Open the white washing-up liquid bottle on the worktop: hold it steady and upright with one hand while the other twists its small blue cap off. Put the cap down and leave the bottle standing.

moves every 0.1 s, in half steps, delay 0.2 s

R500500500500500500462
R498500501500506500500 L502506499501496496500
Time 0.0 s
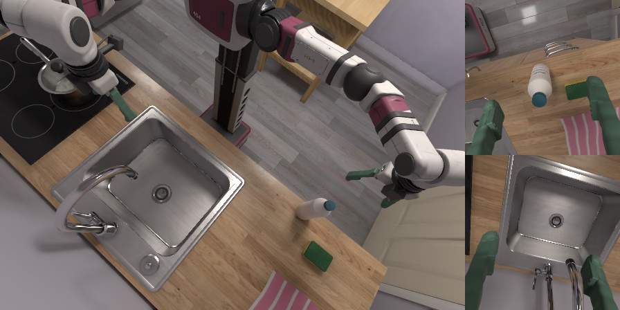C569 R436627330500600500576500435100e438589387 L605642279500600500576500435100e588602337

R491502502500514498500 L509518498503492488500
R485506500499522498500 L513532497503486480500
R484506500499530498500 L517542498502482474500
R481508503500534498500 L519546499502480469500
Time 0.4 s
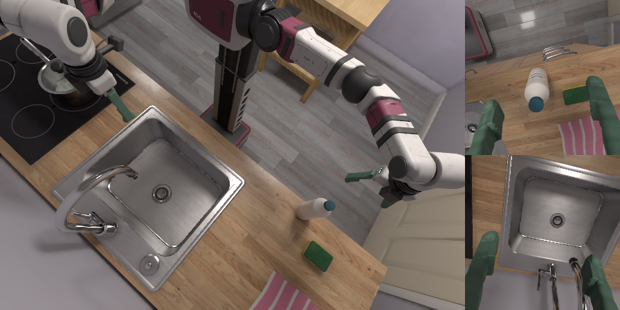C569 R435628330501600500570499428097e437589388 L607646278508600502580495440100e588605337

R481510503501536496500 L520546503502482468500
R481508503499536496500 L520546509502484468500
R481508503499536498500 L521546514500486467500
R479508503500536498500 L518544517499488465500
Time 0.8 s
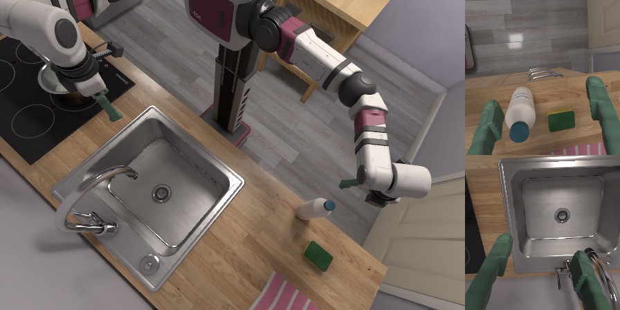C569 R431630330503600499548498412063e434592388 L612656279531595506584475451100e590612337

R481508503501536496500 L515542522497490464500
R483506504501536496500 L510542527495494464500
R480508505500536498500 L503544530492498465500
R480508505500536498500 L491544529485498469500
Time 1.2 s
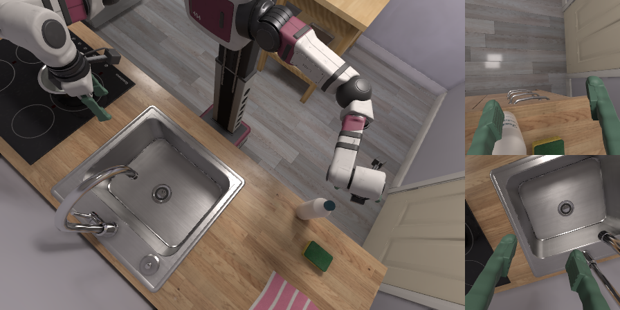C569 R427631331505600499525497403062e431593389 L615665283553585507579455458100e593617340

R481510503501536496500 L477544527478500474500
R481508503501536496500 L466542522471500482500
R480506505500536498500 L461540517465496493500
R480508505500536498500 L460536513463494499500
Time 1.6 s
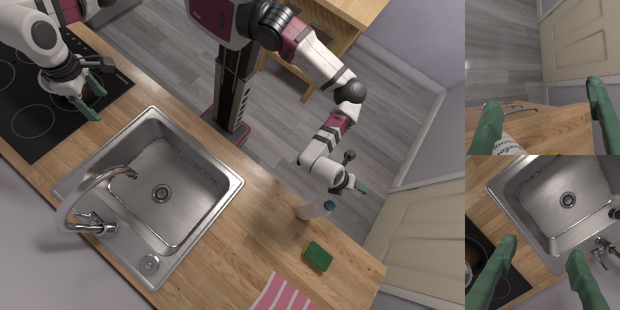C569 R422633332507600498493498400062e428596390 L611676289571570494566431468100e598628348

R481508503500536498500 L458534512464496503500
R481508503501534496500 L458528510465496508500
R480508505503534497500 L463522509467494510500
R480508505502536499500 L466518506466492512500
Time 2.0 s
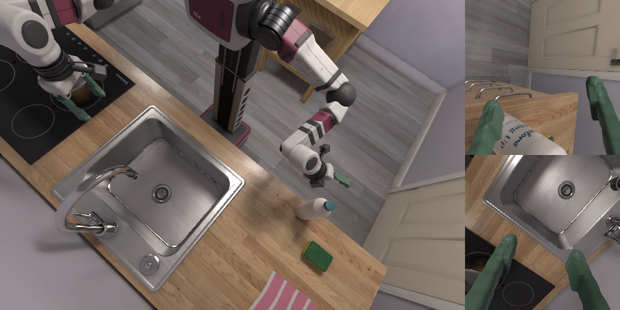C569 R418635332508600496467499406062e424598391 L601683292570568477568427491100e598639354

R480508505500536498500 L467516502466492514500
R480510505501536496500 L469514498467492516500
R480508505501536496500 L472512497469492517500
R482508506502536499500 L475510494469494517500
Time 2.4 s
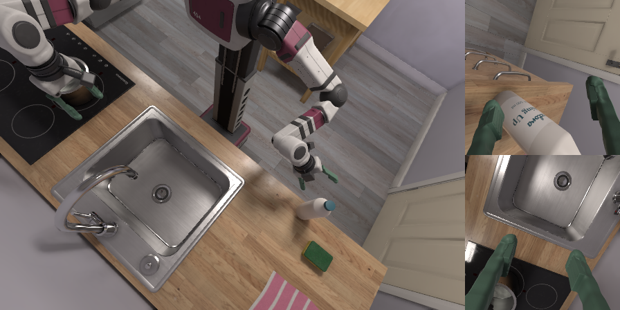C569 R414637334509599495442502419062e422600392 L594686292564567464575435514100e598647359

R482508506502536499500 L477510492468494519500
R482508506501536496500 L480508491468494521500
R482508506501536496500 L482506489470494521500
R480508507503536497500 L482502491470494519500
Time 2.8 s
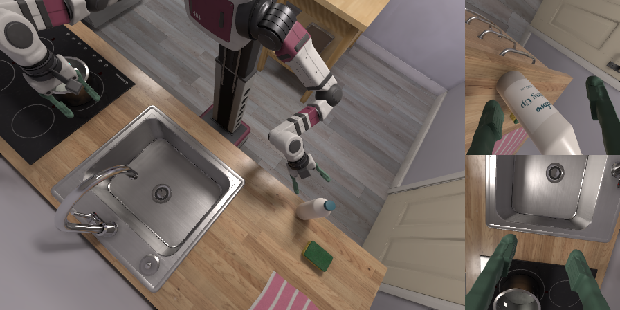C569 R410639335510599494424504435062e420602393 L589688291558566453581450530100e597650363

R480510507503536497500 L482500491470494519500
R482510508500536498500 L483498494470496521500
R482508506500534498500 L483498496470496521500
R484506506503530497500 L484496498472496520500
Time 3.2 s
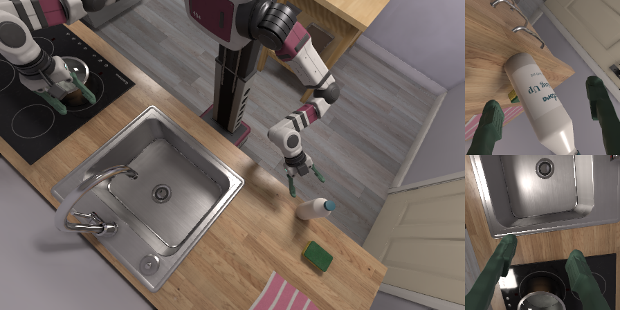C569 R406641336511599493409507459062e417603395 L585689289551563440586472543100e598653367

R486506507503528497500 L485494500477496517500
R488504505500522498500 L487494501482498514500
R491504504500518500500 L490494499484498513500
R493504502500512500500 L494496500490500508500
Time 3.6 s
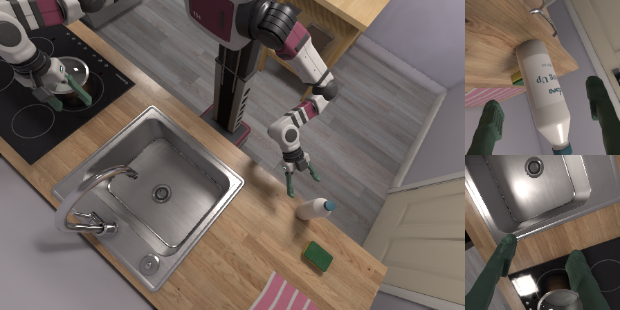C569 R402642338511599491402509482062e414606397 L581688289543556430587495549100e598655373

hold
hold
L503502497500500500490
L511514480
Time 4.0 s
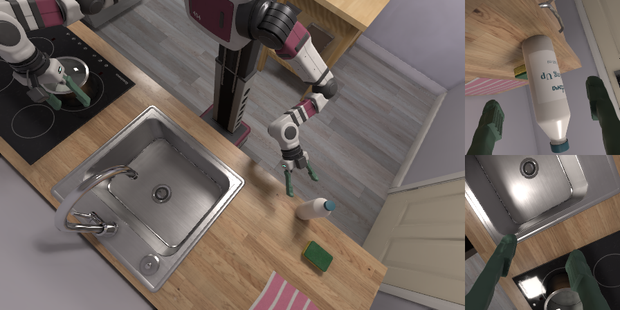C569 R401643338511599491401509488062e414607397 L581687289541555427587500549100e598656374

L521528464502500499500
L529538450
L534542440
L533532442
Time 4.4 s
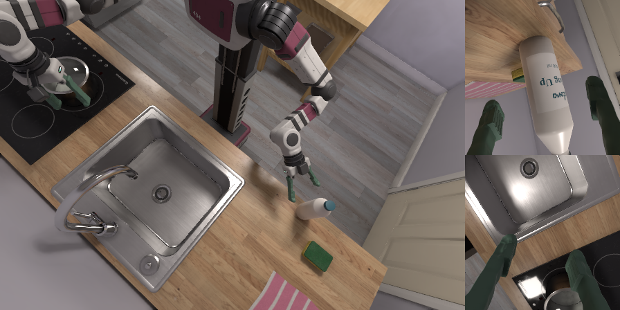C569 R401643338510599491401509488062e414607397 L584691283542555428587499550098e597656372

L530516448
L523504458498500501500
L518500471
L510500486
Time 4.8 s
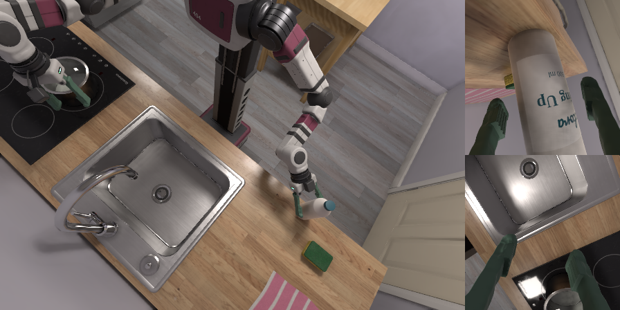C569 R401643338510599491401509487062e414607397 L591697271542555428587499550090e594658366

hold
hold
L500500500500500500460
L500500500500500500460
L500500500500500500460
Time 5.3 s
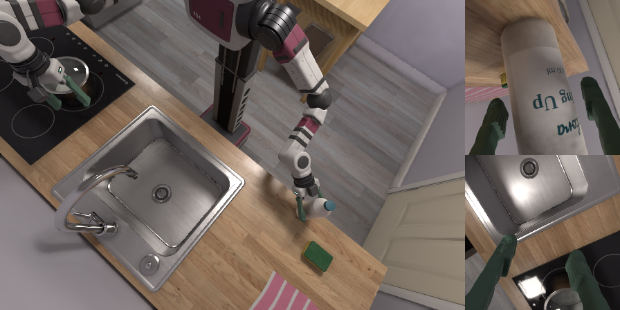C569 R401643338510599491401509487062e414607397 L593697268542555427587500550090e593657363

hold
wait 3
L500498502500500500460
L500498502500500500460
L500500500500500500460
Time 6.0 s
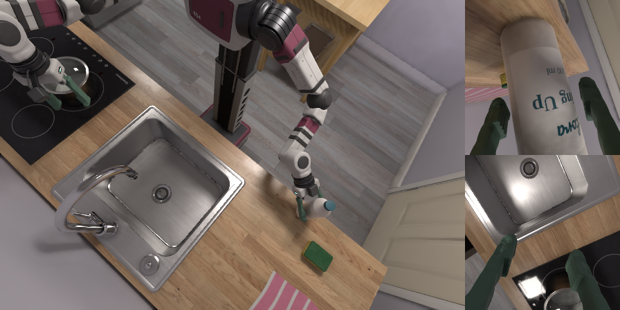C569 R401643338510599491401509487062e414607397 L593697268542555427587500550078e593657363

L500500500500500500460
L500500500500500500490
L500500500500500500490
L500500500500500500490
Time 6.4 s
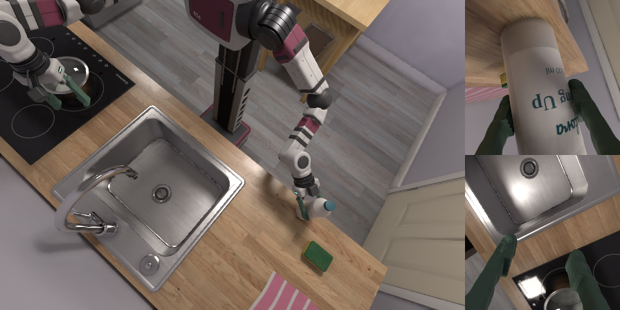C569 R401643338510599491401509487062e414607397 L593697268542555427587500550061e593657363

hold
hold
R500498500499500498500 L498498500500502498490
R502496499494500492500 L486488499499506496500
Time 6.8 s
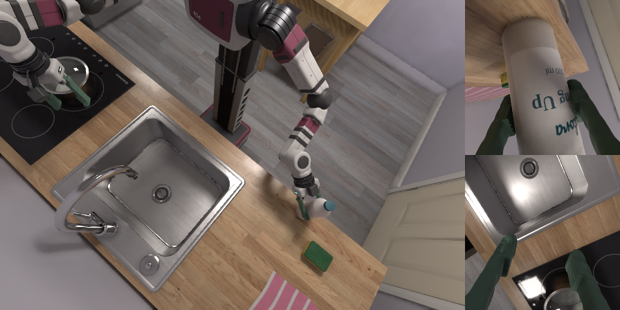C569 R401643338510599491401509487062e414607397 L593697268541555427587500550058e593657363

R502494499491500487500 L472476497500512494500
R500498502495512488500 L447466499501520494500
R497500503502528492500 L425462502503528495500
R498500501506544493500 L408466504503534497500
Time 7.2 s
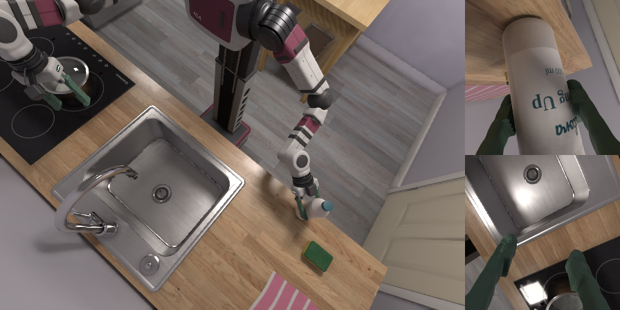C569 R402642337516598486402515488062e412608398 L588694268538554425590497544057e593656363

R500500500508556492500 L400474506502536499500
R502500500511562490500 L396482511504536501500
R500498500513564491500 L395488515504536501500
R500500502513564491500 L396492521503538503500
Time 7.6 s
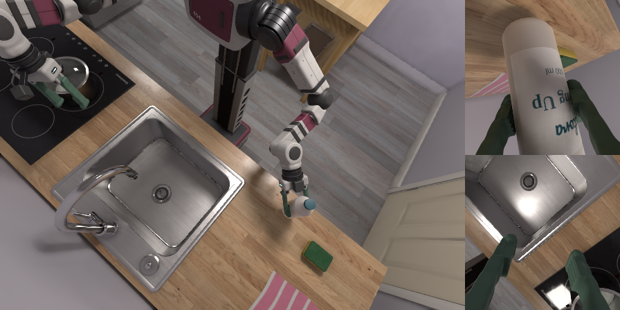C569 R401642338517597485404520518062e412609399 L571688268522555419597494523057e593657363

R500500502511564490500 L395494523505538505500
R500500502511564490500 L396498527505538505500
R500500502511564490500 L396498527503538503500
R500500502511564490500 L398498530503538503500
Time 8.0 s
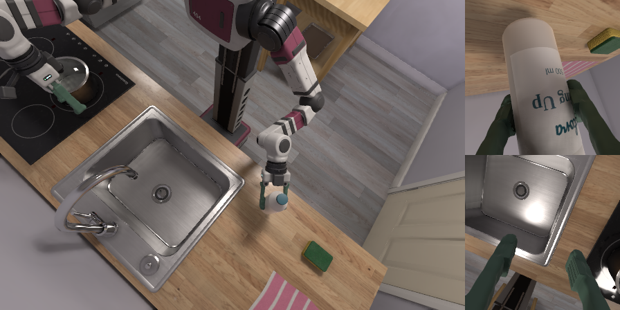C569 R402642337517597486430522568062e412608398 L545686273496558419600496492057e585666365

R500500502511564490500 L397498532503538505500
R500498502511562490500 L398498536503538505500
R500498502511562490500 L400500539503538505500
R500498502513564491500 L401500539503538505500
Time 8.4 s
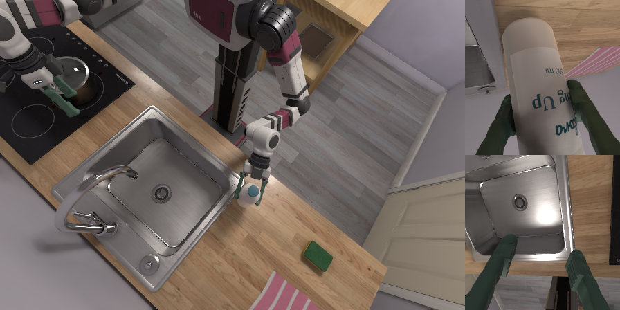C569 R402642337517597485466520592062e412609399 L526686279475559423595498468057e577672366

R500500500513564491500 L401500541501538504500
R500500500511564490500 L401500541501536504500
R500500502511564490500 L402500543501536504500
R500500502511564490500 L404500546501538502500
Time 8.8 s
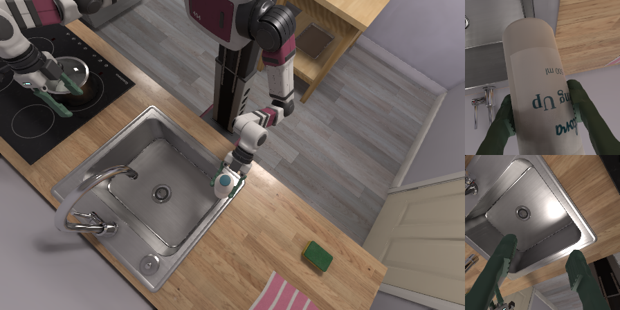C569 R402642337517597486520511597062e412608398 L502686289451559436580501440057e560681369

R500500502511562490500 L405500548501538502500
R500500500511562490500 L405502548503538503500
R500498500513564491500 L407502551503538503500
R502498500513564491500 L407500551501538502500
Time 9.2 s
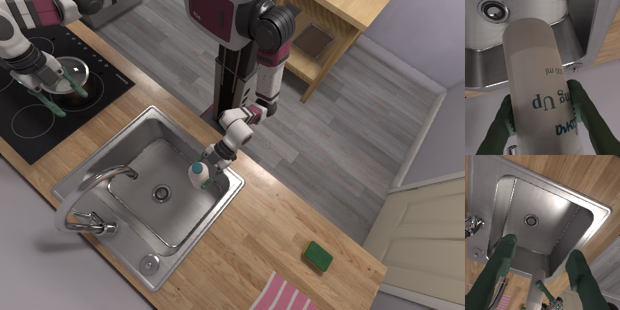C569 R401642338517597485559502581062e412609399 L483687297436558450563503423057e549684370

R501500502511564490500 L407500551501536502500
R500500502511564490500 L406500553501536502500
R500500502511564490500 L406500553500538502500
R500500502511562490500 L405498548500536502500
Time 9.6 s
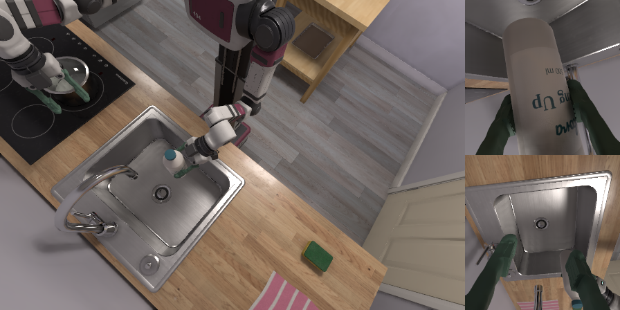C569 R402642337517597486592489537062e412609399 L460687310423557473536505407057e529684372

R502500500511560490500 L402496543501534502500
R502498500510550492500 L401496541500534500500
R500498500507536496500 L401496539498532500500
R500500500503520497500 L403494540498530500500
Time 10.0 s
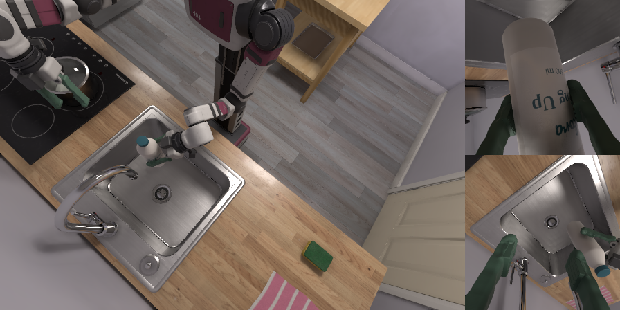C569 R401642338517597485598481491062e412609399 L438687320417556495509505401057e514679370

L405492540496528499500
R501500502500500500500 L410492539496526499500
L418492537496524499500
L432490534494520499500
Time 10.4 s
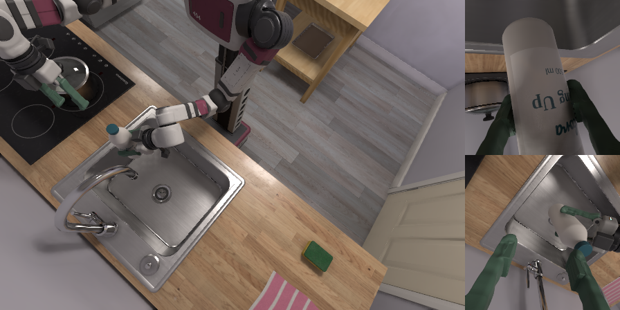C569 R401642337517597485595480478062e412609399 L419686328418557511488503401057e502673367

L444492527494516499500
L457492522496512499500
L471494517496508499500
L485496509498504500500
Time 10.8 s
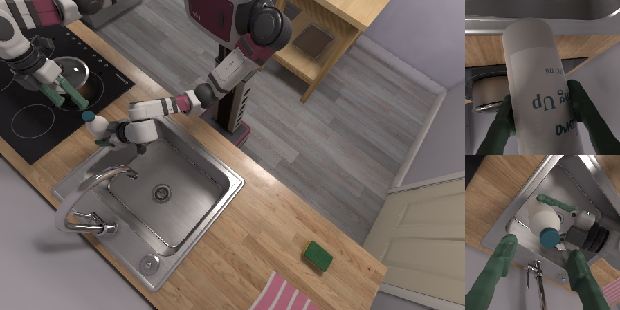C569 R401642337517597486596480479062e412609399 L402685337422558523471499404057e490661364

hold
hold
hold
hold
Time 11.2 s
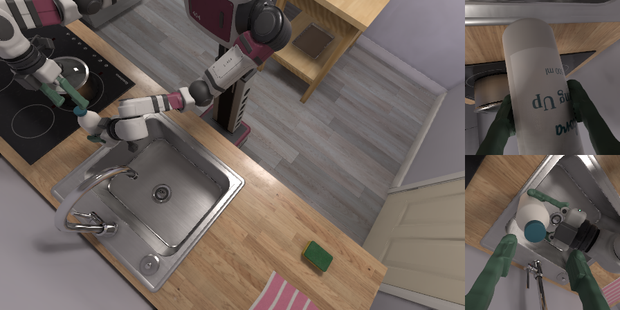C569 R401642338517597486596480479062e412609398 L399684338423559525468498405057e488660364

hold
R500498502
hold
R501498502
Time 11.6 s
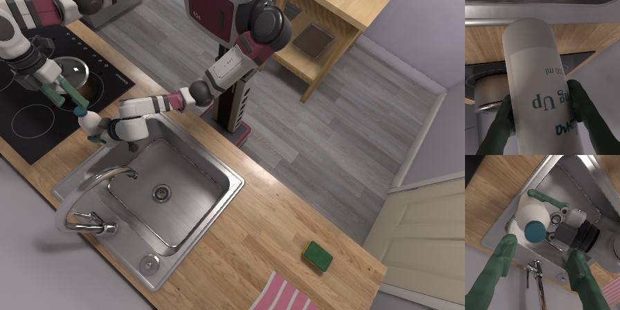C569 R402642337517597486596480479062e412609398 L399684338423559525468498405057e488660364

hold
hold
hold
R500520502505500505490
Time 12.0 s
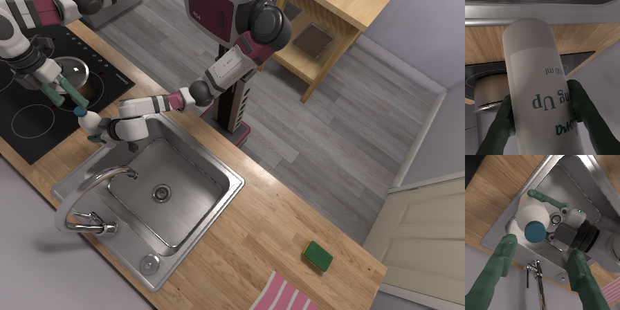C569 R402642338517597486596480479062e412609399 L399684338423559525468498405057e488660364

R497542503509500513500
R497548503513500516500
R497546503513502514500
R499536504510502511500
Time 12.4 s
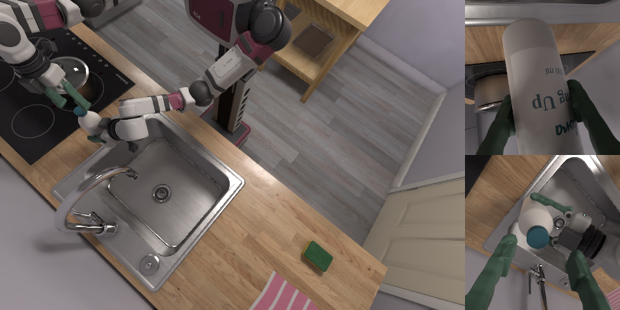C569 R401648338512599490597487478062e413613397 L399684338423559525468498405057e488660364

R499526504506500508500
R499512504
hold
hold
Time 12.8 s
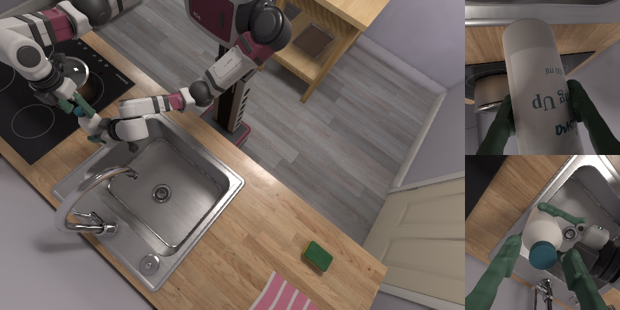C569 R400655339505600497597495477052e415615396 L399684338423559525468498405057e488660364

R502500500500500502460
R502500500500500502460
R502500500500500500460
hold
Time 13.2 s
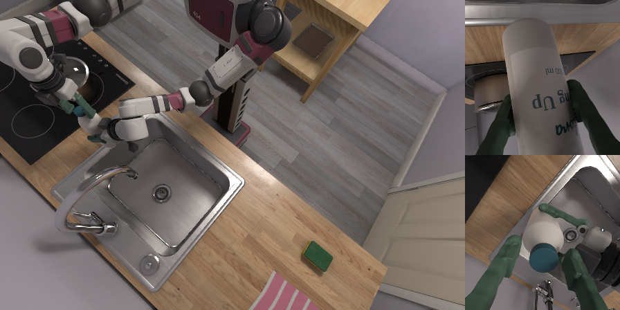C569 R400655339504600497597496477052e415617396 L399684338423559525468498405057e488660364

hold
R500498500500500500460
R500498500500500500462
hold
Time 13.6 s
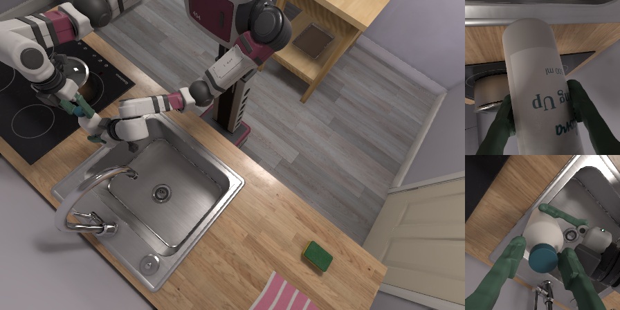C569 R401655339504600497597495477038e415616396 L399684338423559525468498405057e488660364

hold
hold
hold
hold
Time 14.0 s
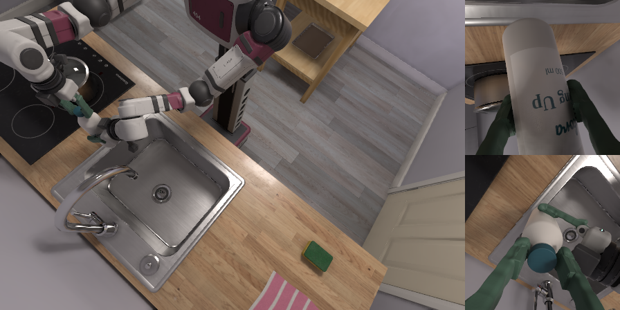C569 R401655339504600497597495477032e415616396 L399684338423559525468499405057e488660364

R500498502500496500500
R500498502500478502500
R500498500497454503500
R501498502497422503500
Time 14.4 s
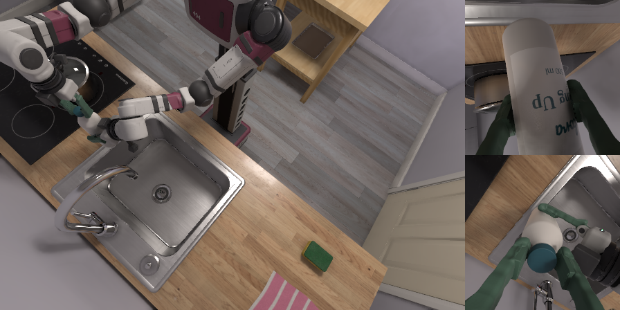C569 R400655339505600497597495478031e415616396 L399684338423559525468498405057e488660364

R502498500495398503500 L501498502500506502500
R502498500495388505500 L502498500
R502498500495388505500
R502498500497390503500
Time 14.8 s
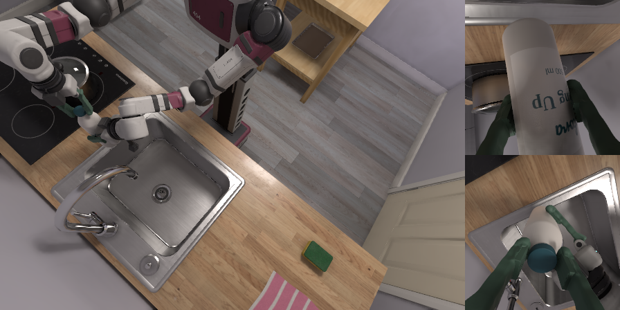C569 R400655339504600497592498539031e415617396 L399684338423559525468498405057e488660364

R501498502497390503500
R501498502497390503500
R501498502498390501500
R501498502498390501500
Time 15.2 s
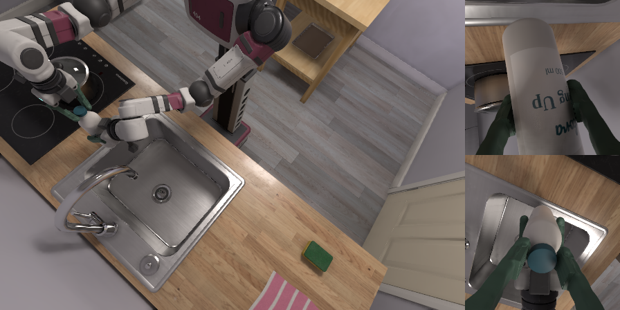C569 R400655338503600496543502590031e415617396 L399684338423559525468498405057e488660364

R501498502497390503500
R501498504497390503500
R503498505498392501500
R501498504498392501500
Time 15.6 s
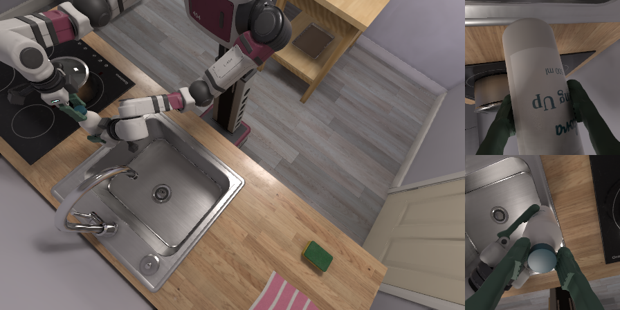C569 R400655338503600496462505592031e415616396 L399684338423559525468498405057e488660364

R501498504499390504500
R501498504497390505500
R501498504497390503500
R501498504499390504500
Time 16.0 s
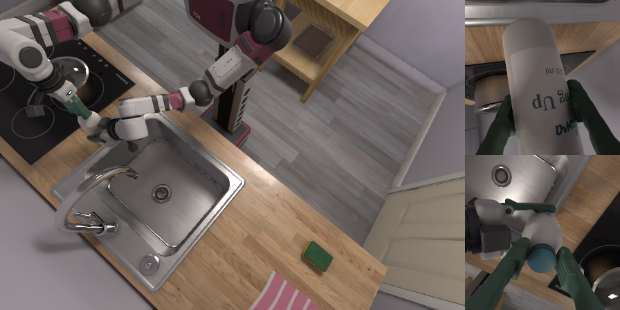C569 R400655338504600496406505534031e415616396 L399684338423559525468498405057e488660364

R499498504499390504500
R499498504497392503500
R499498504497392505500
R499498504497390505500
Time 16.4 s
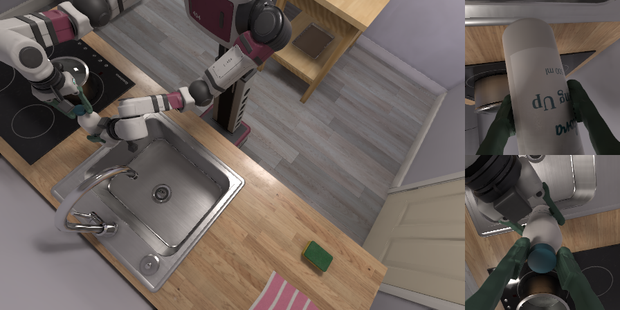C569 R401655338504600496412502453031e415616396 L398684338423559525468498405057e488660364

R499498504497390503500
R500498502497392503500
R500498502497392505500
R500498502497390505500
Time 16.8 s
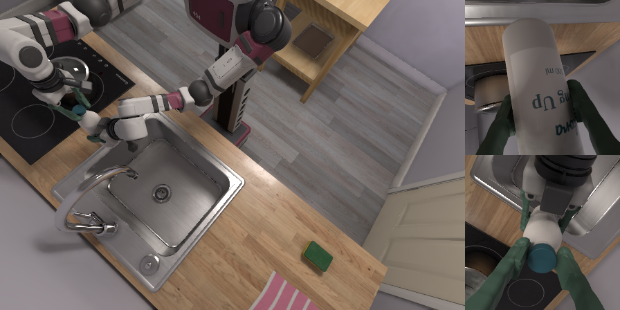C569 R401655339505600496485497401031e415616396 L398684338424559525468498405057e488659364

R500498502497394503500
R500498502497414503500
R500498502497440503512
R500498502500468502500
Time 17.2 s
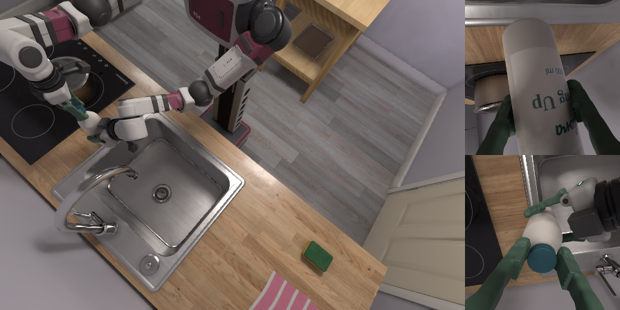C569 R401654339504600496560494420031e415616396 L399684338423559525468499405057e488659364

hold
hold
hold
hold
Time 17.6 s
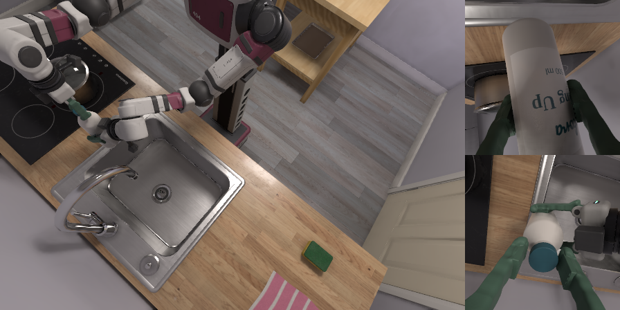C569 R400654339504600497576495435040e415616396 L399684338423559525468498405057e488660364

R501498502500506500500
R501498502502536499500
R500498500503568497500
R500498500503590497500
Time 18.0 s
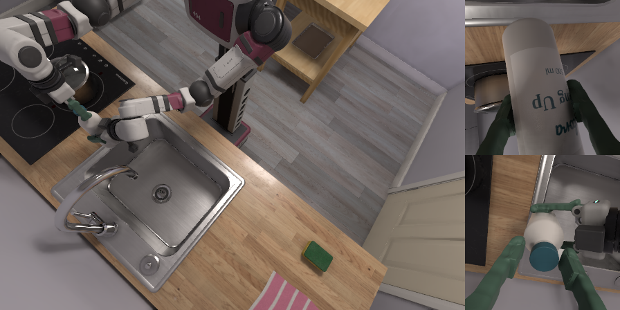C569 R400654339504600497572495430044e415615396 L399684338423559525468498405057e488660364

R502498500505602497500
R502498500505598497500
R502498500502582499500
R500500502500548498500
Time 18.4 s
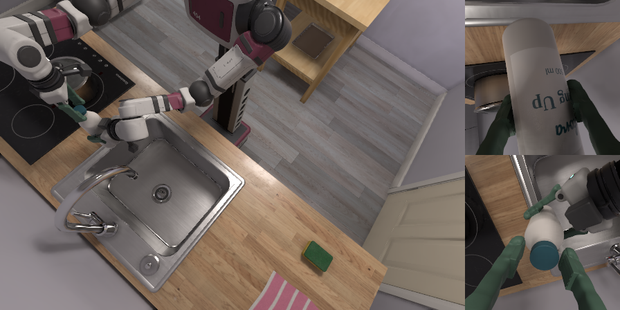C569 R400654339504600497511497401044e415615396 L399684338423559525468498405057e488660364

R500500502
R500498500500502500500
R502498500500500500460
R502500500500500500460
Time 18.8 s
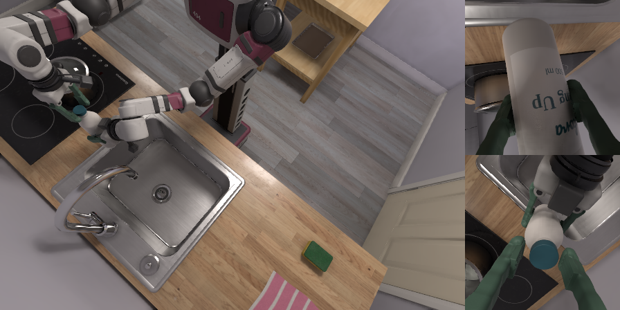C569 R400654339504600496481497402044e415615396 L399684338423559525468498405057e488660364

R502500500500500500460
hold
hold
R501498502500500500462
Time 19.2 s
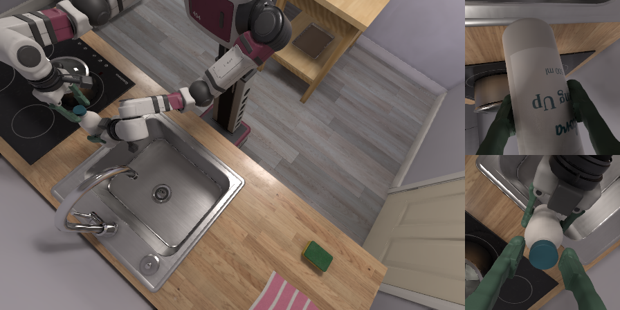C569 R400654339504600497481497402043e415615396 L399684338423559525468498405057e488660364

hold
hold
hold
hold
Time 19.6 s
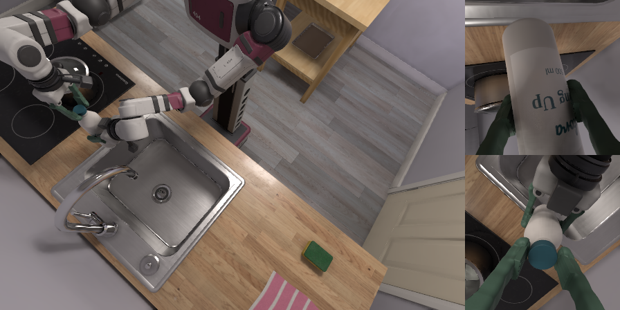C569 R400654339504600496481497402032e415615396 L399684338423558525468497405057e488660364

R500500500500496500500
R500498502500472502500
R501496502498444501500
R501498502497418503500
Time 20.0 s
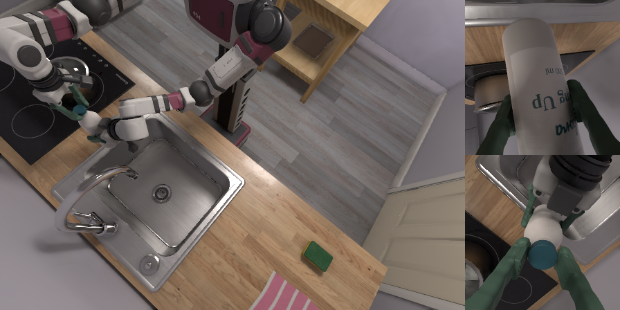C569 R400654339504600496482497402031e415615396 L399684338423559525468497405057e488660364

R501496502497404503500
R501496502497412503500
R502496500498428501500
R500494500498446501500
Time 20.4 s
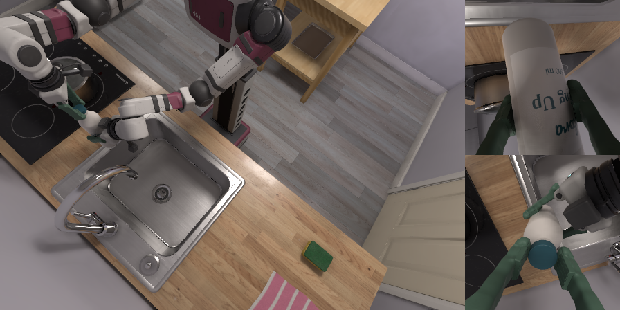C569 R400654339504600497537495407031e415615396 L399684338423559524468497405057e488660364

R500488502498460501500
R500492502500478502500
L501498502502500500500
R502498500
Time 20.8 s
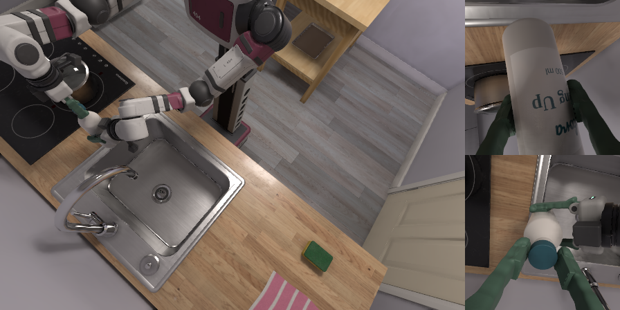C569 R400652339504600496573494432031e415614396 L399684338423559525468497405057e488660364

R502498500
hold
R502498500
R500488502
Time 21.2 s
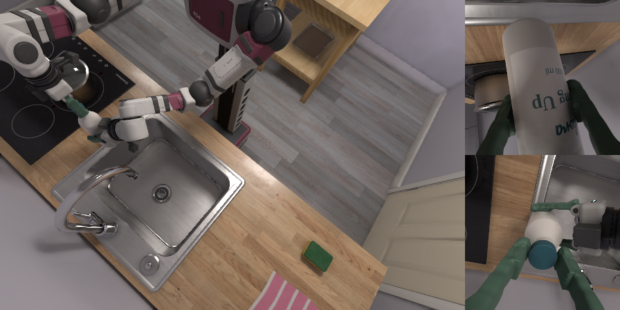C569 R400652339504600497575495434031e415614396 L399684338423558525468498405057e488660364

R500478502
R500474502
R501476502 L504498499
R502486500 L519502488502494500500
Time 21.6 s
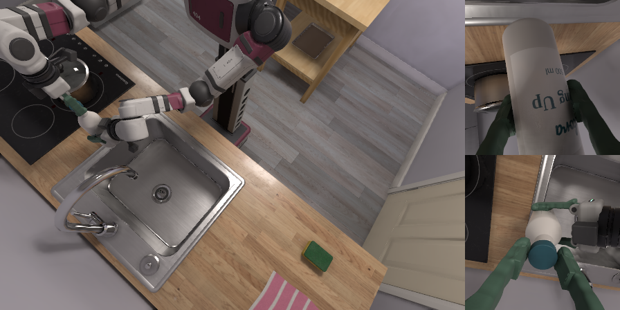C569 R400648339504600497575495434031e415611396 L399684338423558525468498405057e488660364

R500496500 L540504479504488501500
R500508502500508498500 L564506469504482501500
R497518503500516498500 L580508460506476501500
R495530505500524498500 L591508459506474501500
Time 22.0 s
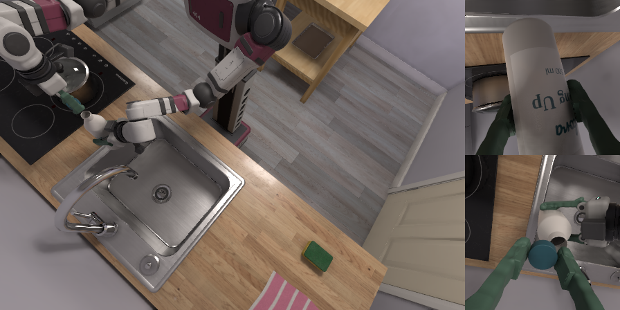C569 R400647339505600497574495433031e415609396 L407685334421558520476500403057e494666365

R493538504501530496500 L597506460506472501500
R492544506501534496500 L600506461504470501500
R492546508501536496500 L602504462504468501500
R492546508501536496500 L600502461502468500500
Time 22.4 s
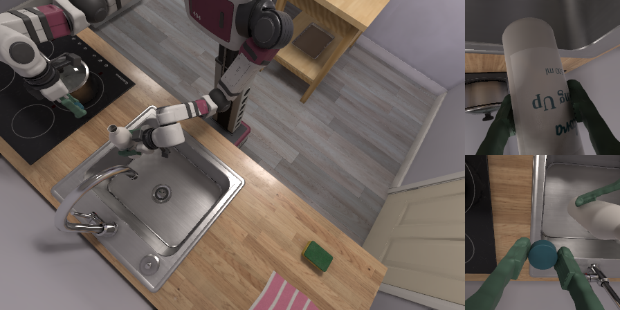C569 R398655340506600497557494418031e413615397 L428687325418556504498504400057e508676369

R492546508501536496500 L600502461500468500500
R493546511503536497500 L600502455500464500500
R493546511503536497500 L599500451500462498500
R494546509501536496500 L598498448500464498500
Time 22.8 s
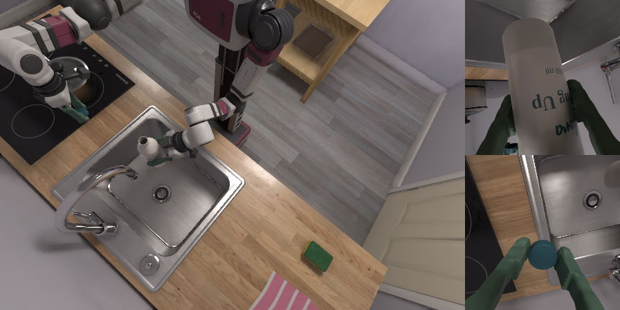C569 R397664342508600496535493407031e412621399 L447687317418556487519505402057e520682372

R492546508500536498500 L594498447499464498500
R493544511500536498500 L594498447499462498500
R493544511501538496500 L593496449499462498500
R493546513501538496500 L595496452499462498500
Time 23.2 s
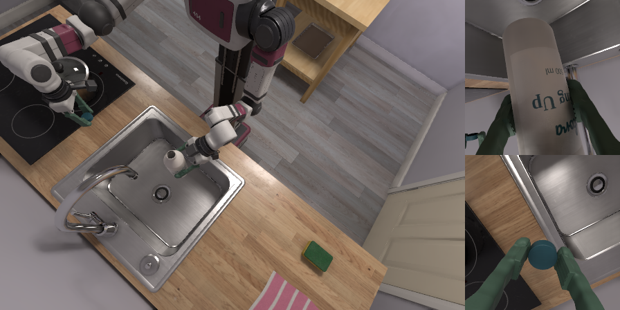C569 R395676344509599495505494400031e411630403 L471687304427558462549504413057e540684371

R495546513501536496500 L595496452499462498500
R495544513501536496500 L594496454499462498500
R495544513500536498500 L596498456499462498500
R495544513500536498500 L597498458499462496500
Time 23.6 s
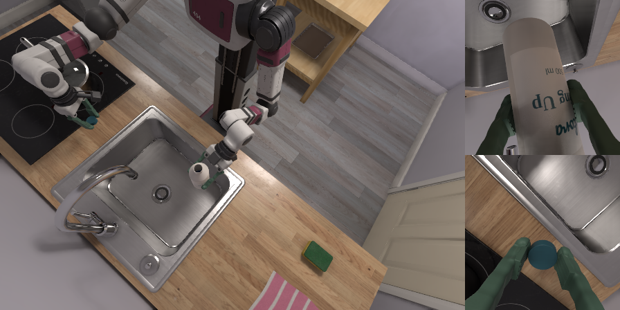C569 R394685346511599493479495402031e411636405 L489687295440558446569503427057e552683369

R495544513500536498500 L599498461499462496500
R495544513501536496500 L599498461497462497500
R495542513499536496500 L598500463497462497500
R496542516499538498500 L600500463497462495500
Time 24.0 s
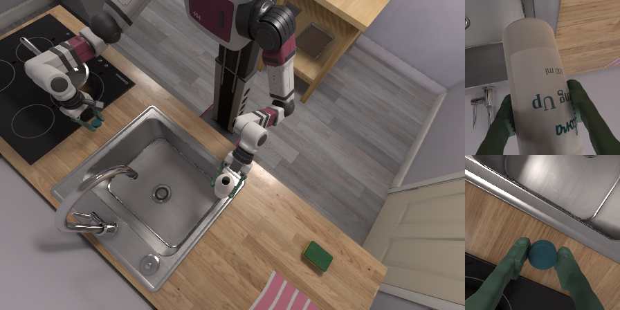C569 R392695349510599491453497412031e411642409 L510686285459559431586501449057e567678368

R496544517500538498500 L601500466497462495500
R496542516500536498500 L602500470497462495500
R496542516500534498500 L602500470497462495500
R497538514499532498500 L604500473497462495500
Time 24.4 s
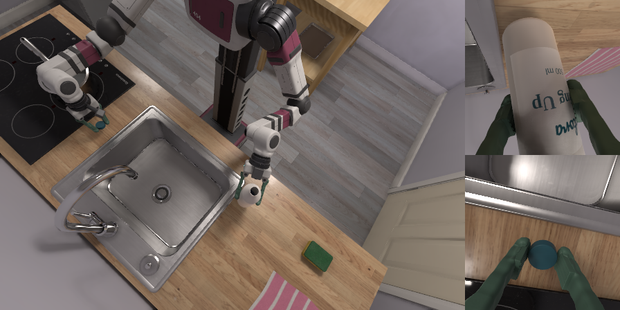C569 R392704352510599488430498429031e412649413 L532687277481559421597498475057e579671366

R497534514499530498500 L605500475495462495500
R497526512500524498500 L604502479495462497500
R499520510500518500500 L606506481495462497500
R500516508500514500500 L607512486497462497500
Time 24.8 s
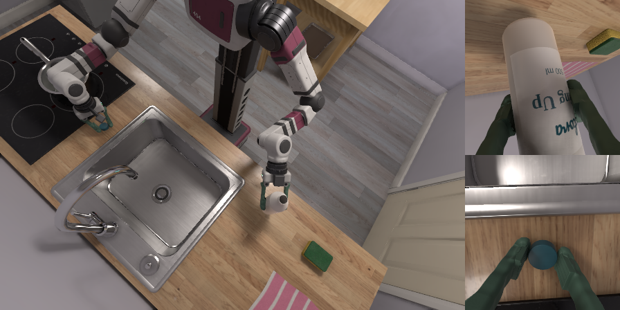C569 R391713355508599485414500449031e413655417 L557687270508556418600495507057e590661364

R499512506498510500500 L603516491496462499500
R499506504 L596522495496466501500
R500502502500502500500 L582526500497470503500
L565528502499474504500
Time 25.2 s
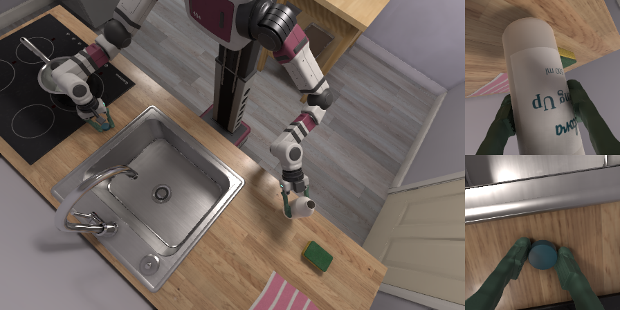C569 R391716356507598484410500456031e413657419 L579691268530554421594496533057e593656363

L548526504499480504500
L532522504499486504500
L521518505501490504500
L509510504501494502500
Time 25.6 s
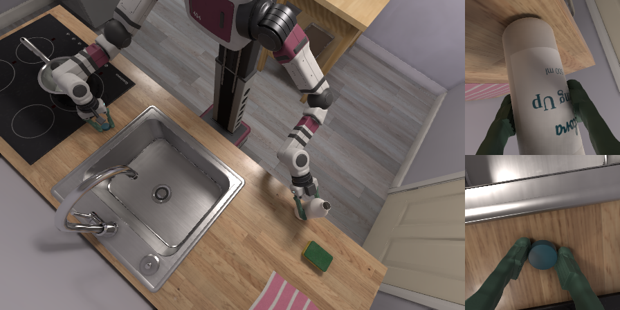C569 R391716356507599484410500456031e413657419 L590696268539554425589499546057e593657364

R500500500500500500525 L503506503500498500531
hold
hold
hold
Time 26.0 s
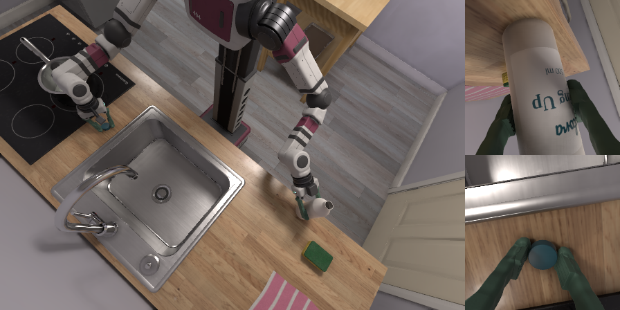C569 R391716357507598484410500457031e413657419 L592697268541554427587501549057e592658364

hold
hold
hold
hold
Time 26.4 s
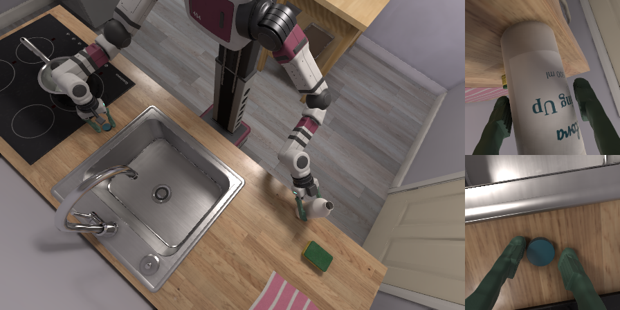C569 R391715356507599485410500456046e413657419 L592698268541554427587500549079e592658364

R500498502 L499498504500500500512
R499478506502498499500 L487496517500500498500
R496452509505494497500 L474490537501500494500
R490432514505492497500 L463484557501500494500
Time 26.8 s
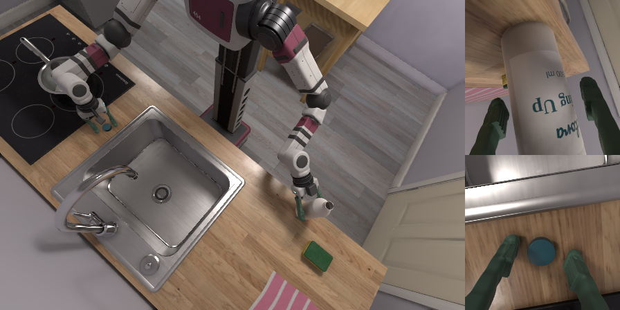C569 R391714357508599485410501456057e413656419 L591698270541554427587500549088e593658365

R491426518505492497500 L455478571501500496500
R493430519505494497500 L451472580
R494442515506494500500 L452470583
R498468508 L458472576
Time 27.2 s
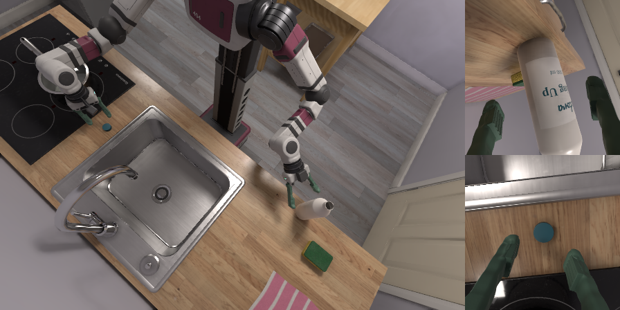C569 R389699360510599489413504451057e409653420 L582693285543553427587497549100e593661374

L465474565499500504500
L474476555499498506500
L480478547499498504500
R500500500 L489486528
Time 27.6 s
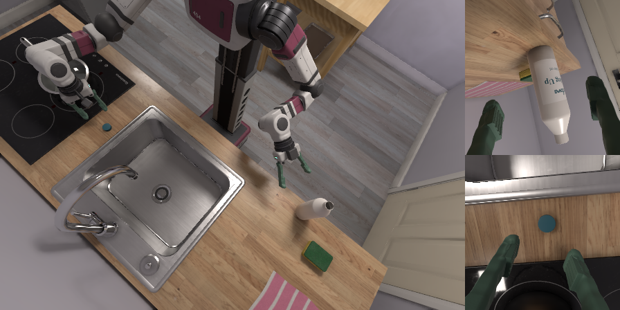C569 R389694361510599491414505450057e408651420 L574688298542554427587499549100e592666382

hold
hold
hold
L499500498500500502500
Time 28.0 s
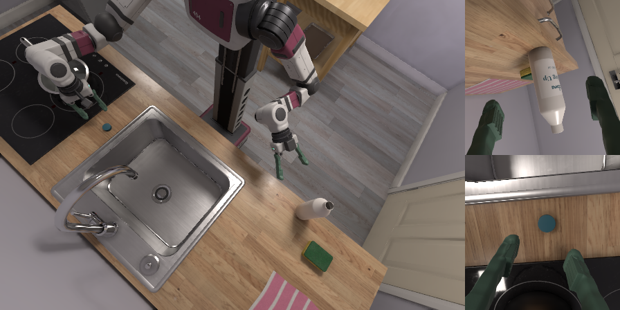C569 R389694361510599491414505450057e408651420 L573685303542554427587500550100e590668386

L498500500
hold
R500500500
hold
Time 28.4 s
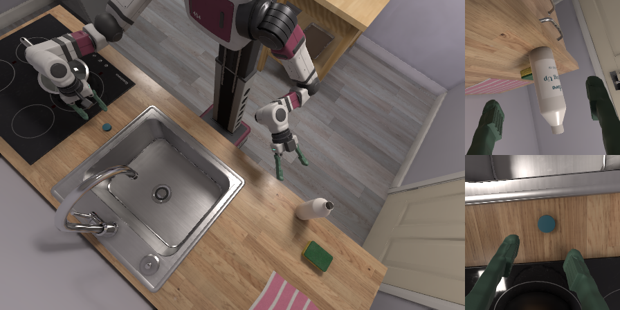C569 R389694361510599491414505450057e408651420 L572685303541554427587501550100e590668386

hold
hold
hold
hold
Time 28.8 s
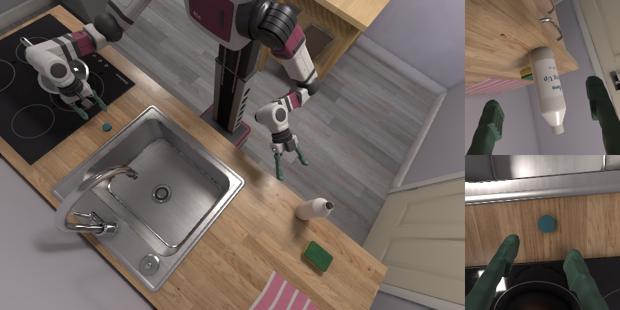C569 R389695361510599491414505450057e408651419 L572685303541554427587501550100e590668386

hold
hold
hold
hold
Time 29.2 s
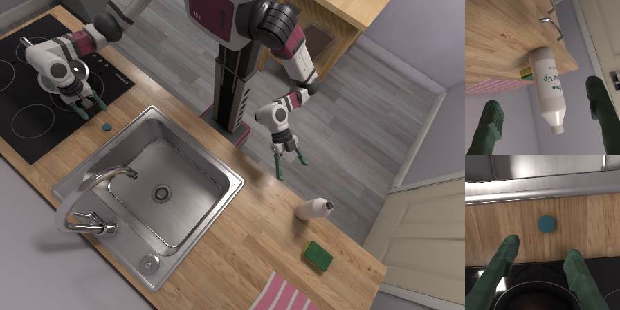C569 R389694361510599491414505450057e408651419 L572685303541554427587501550100e590668386

done
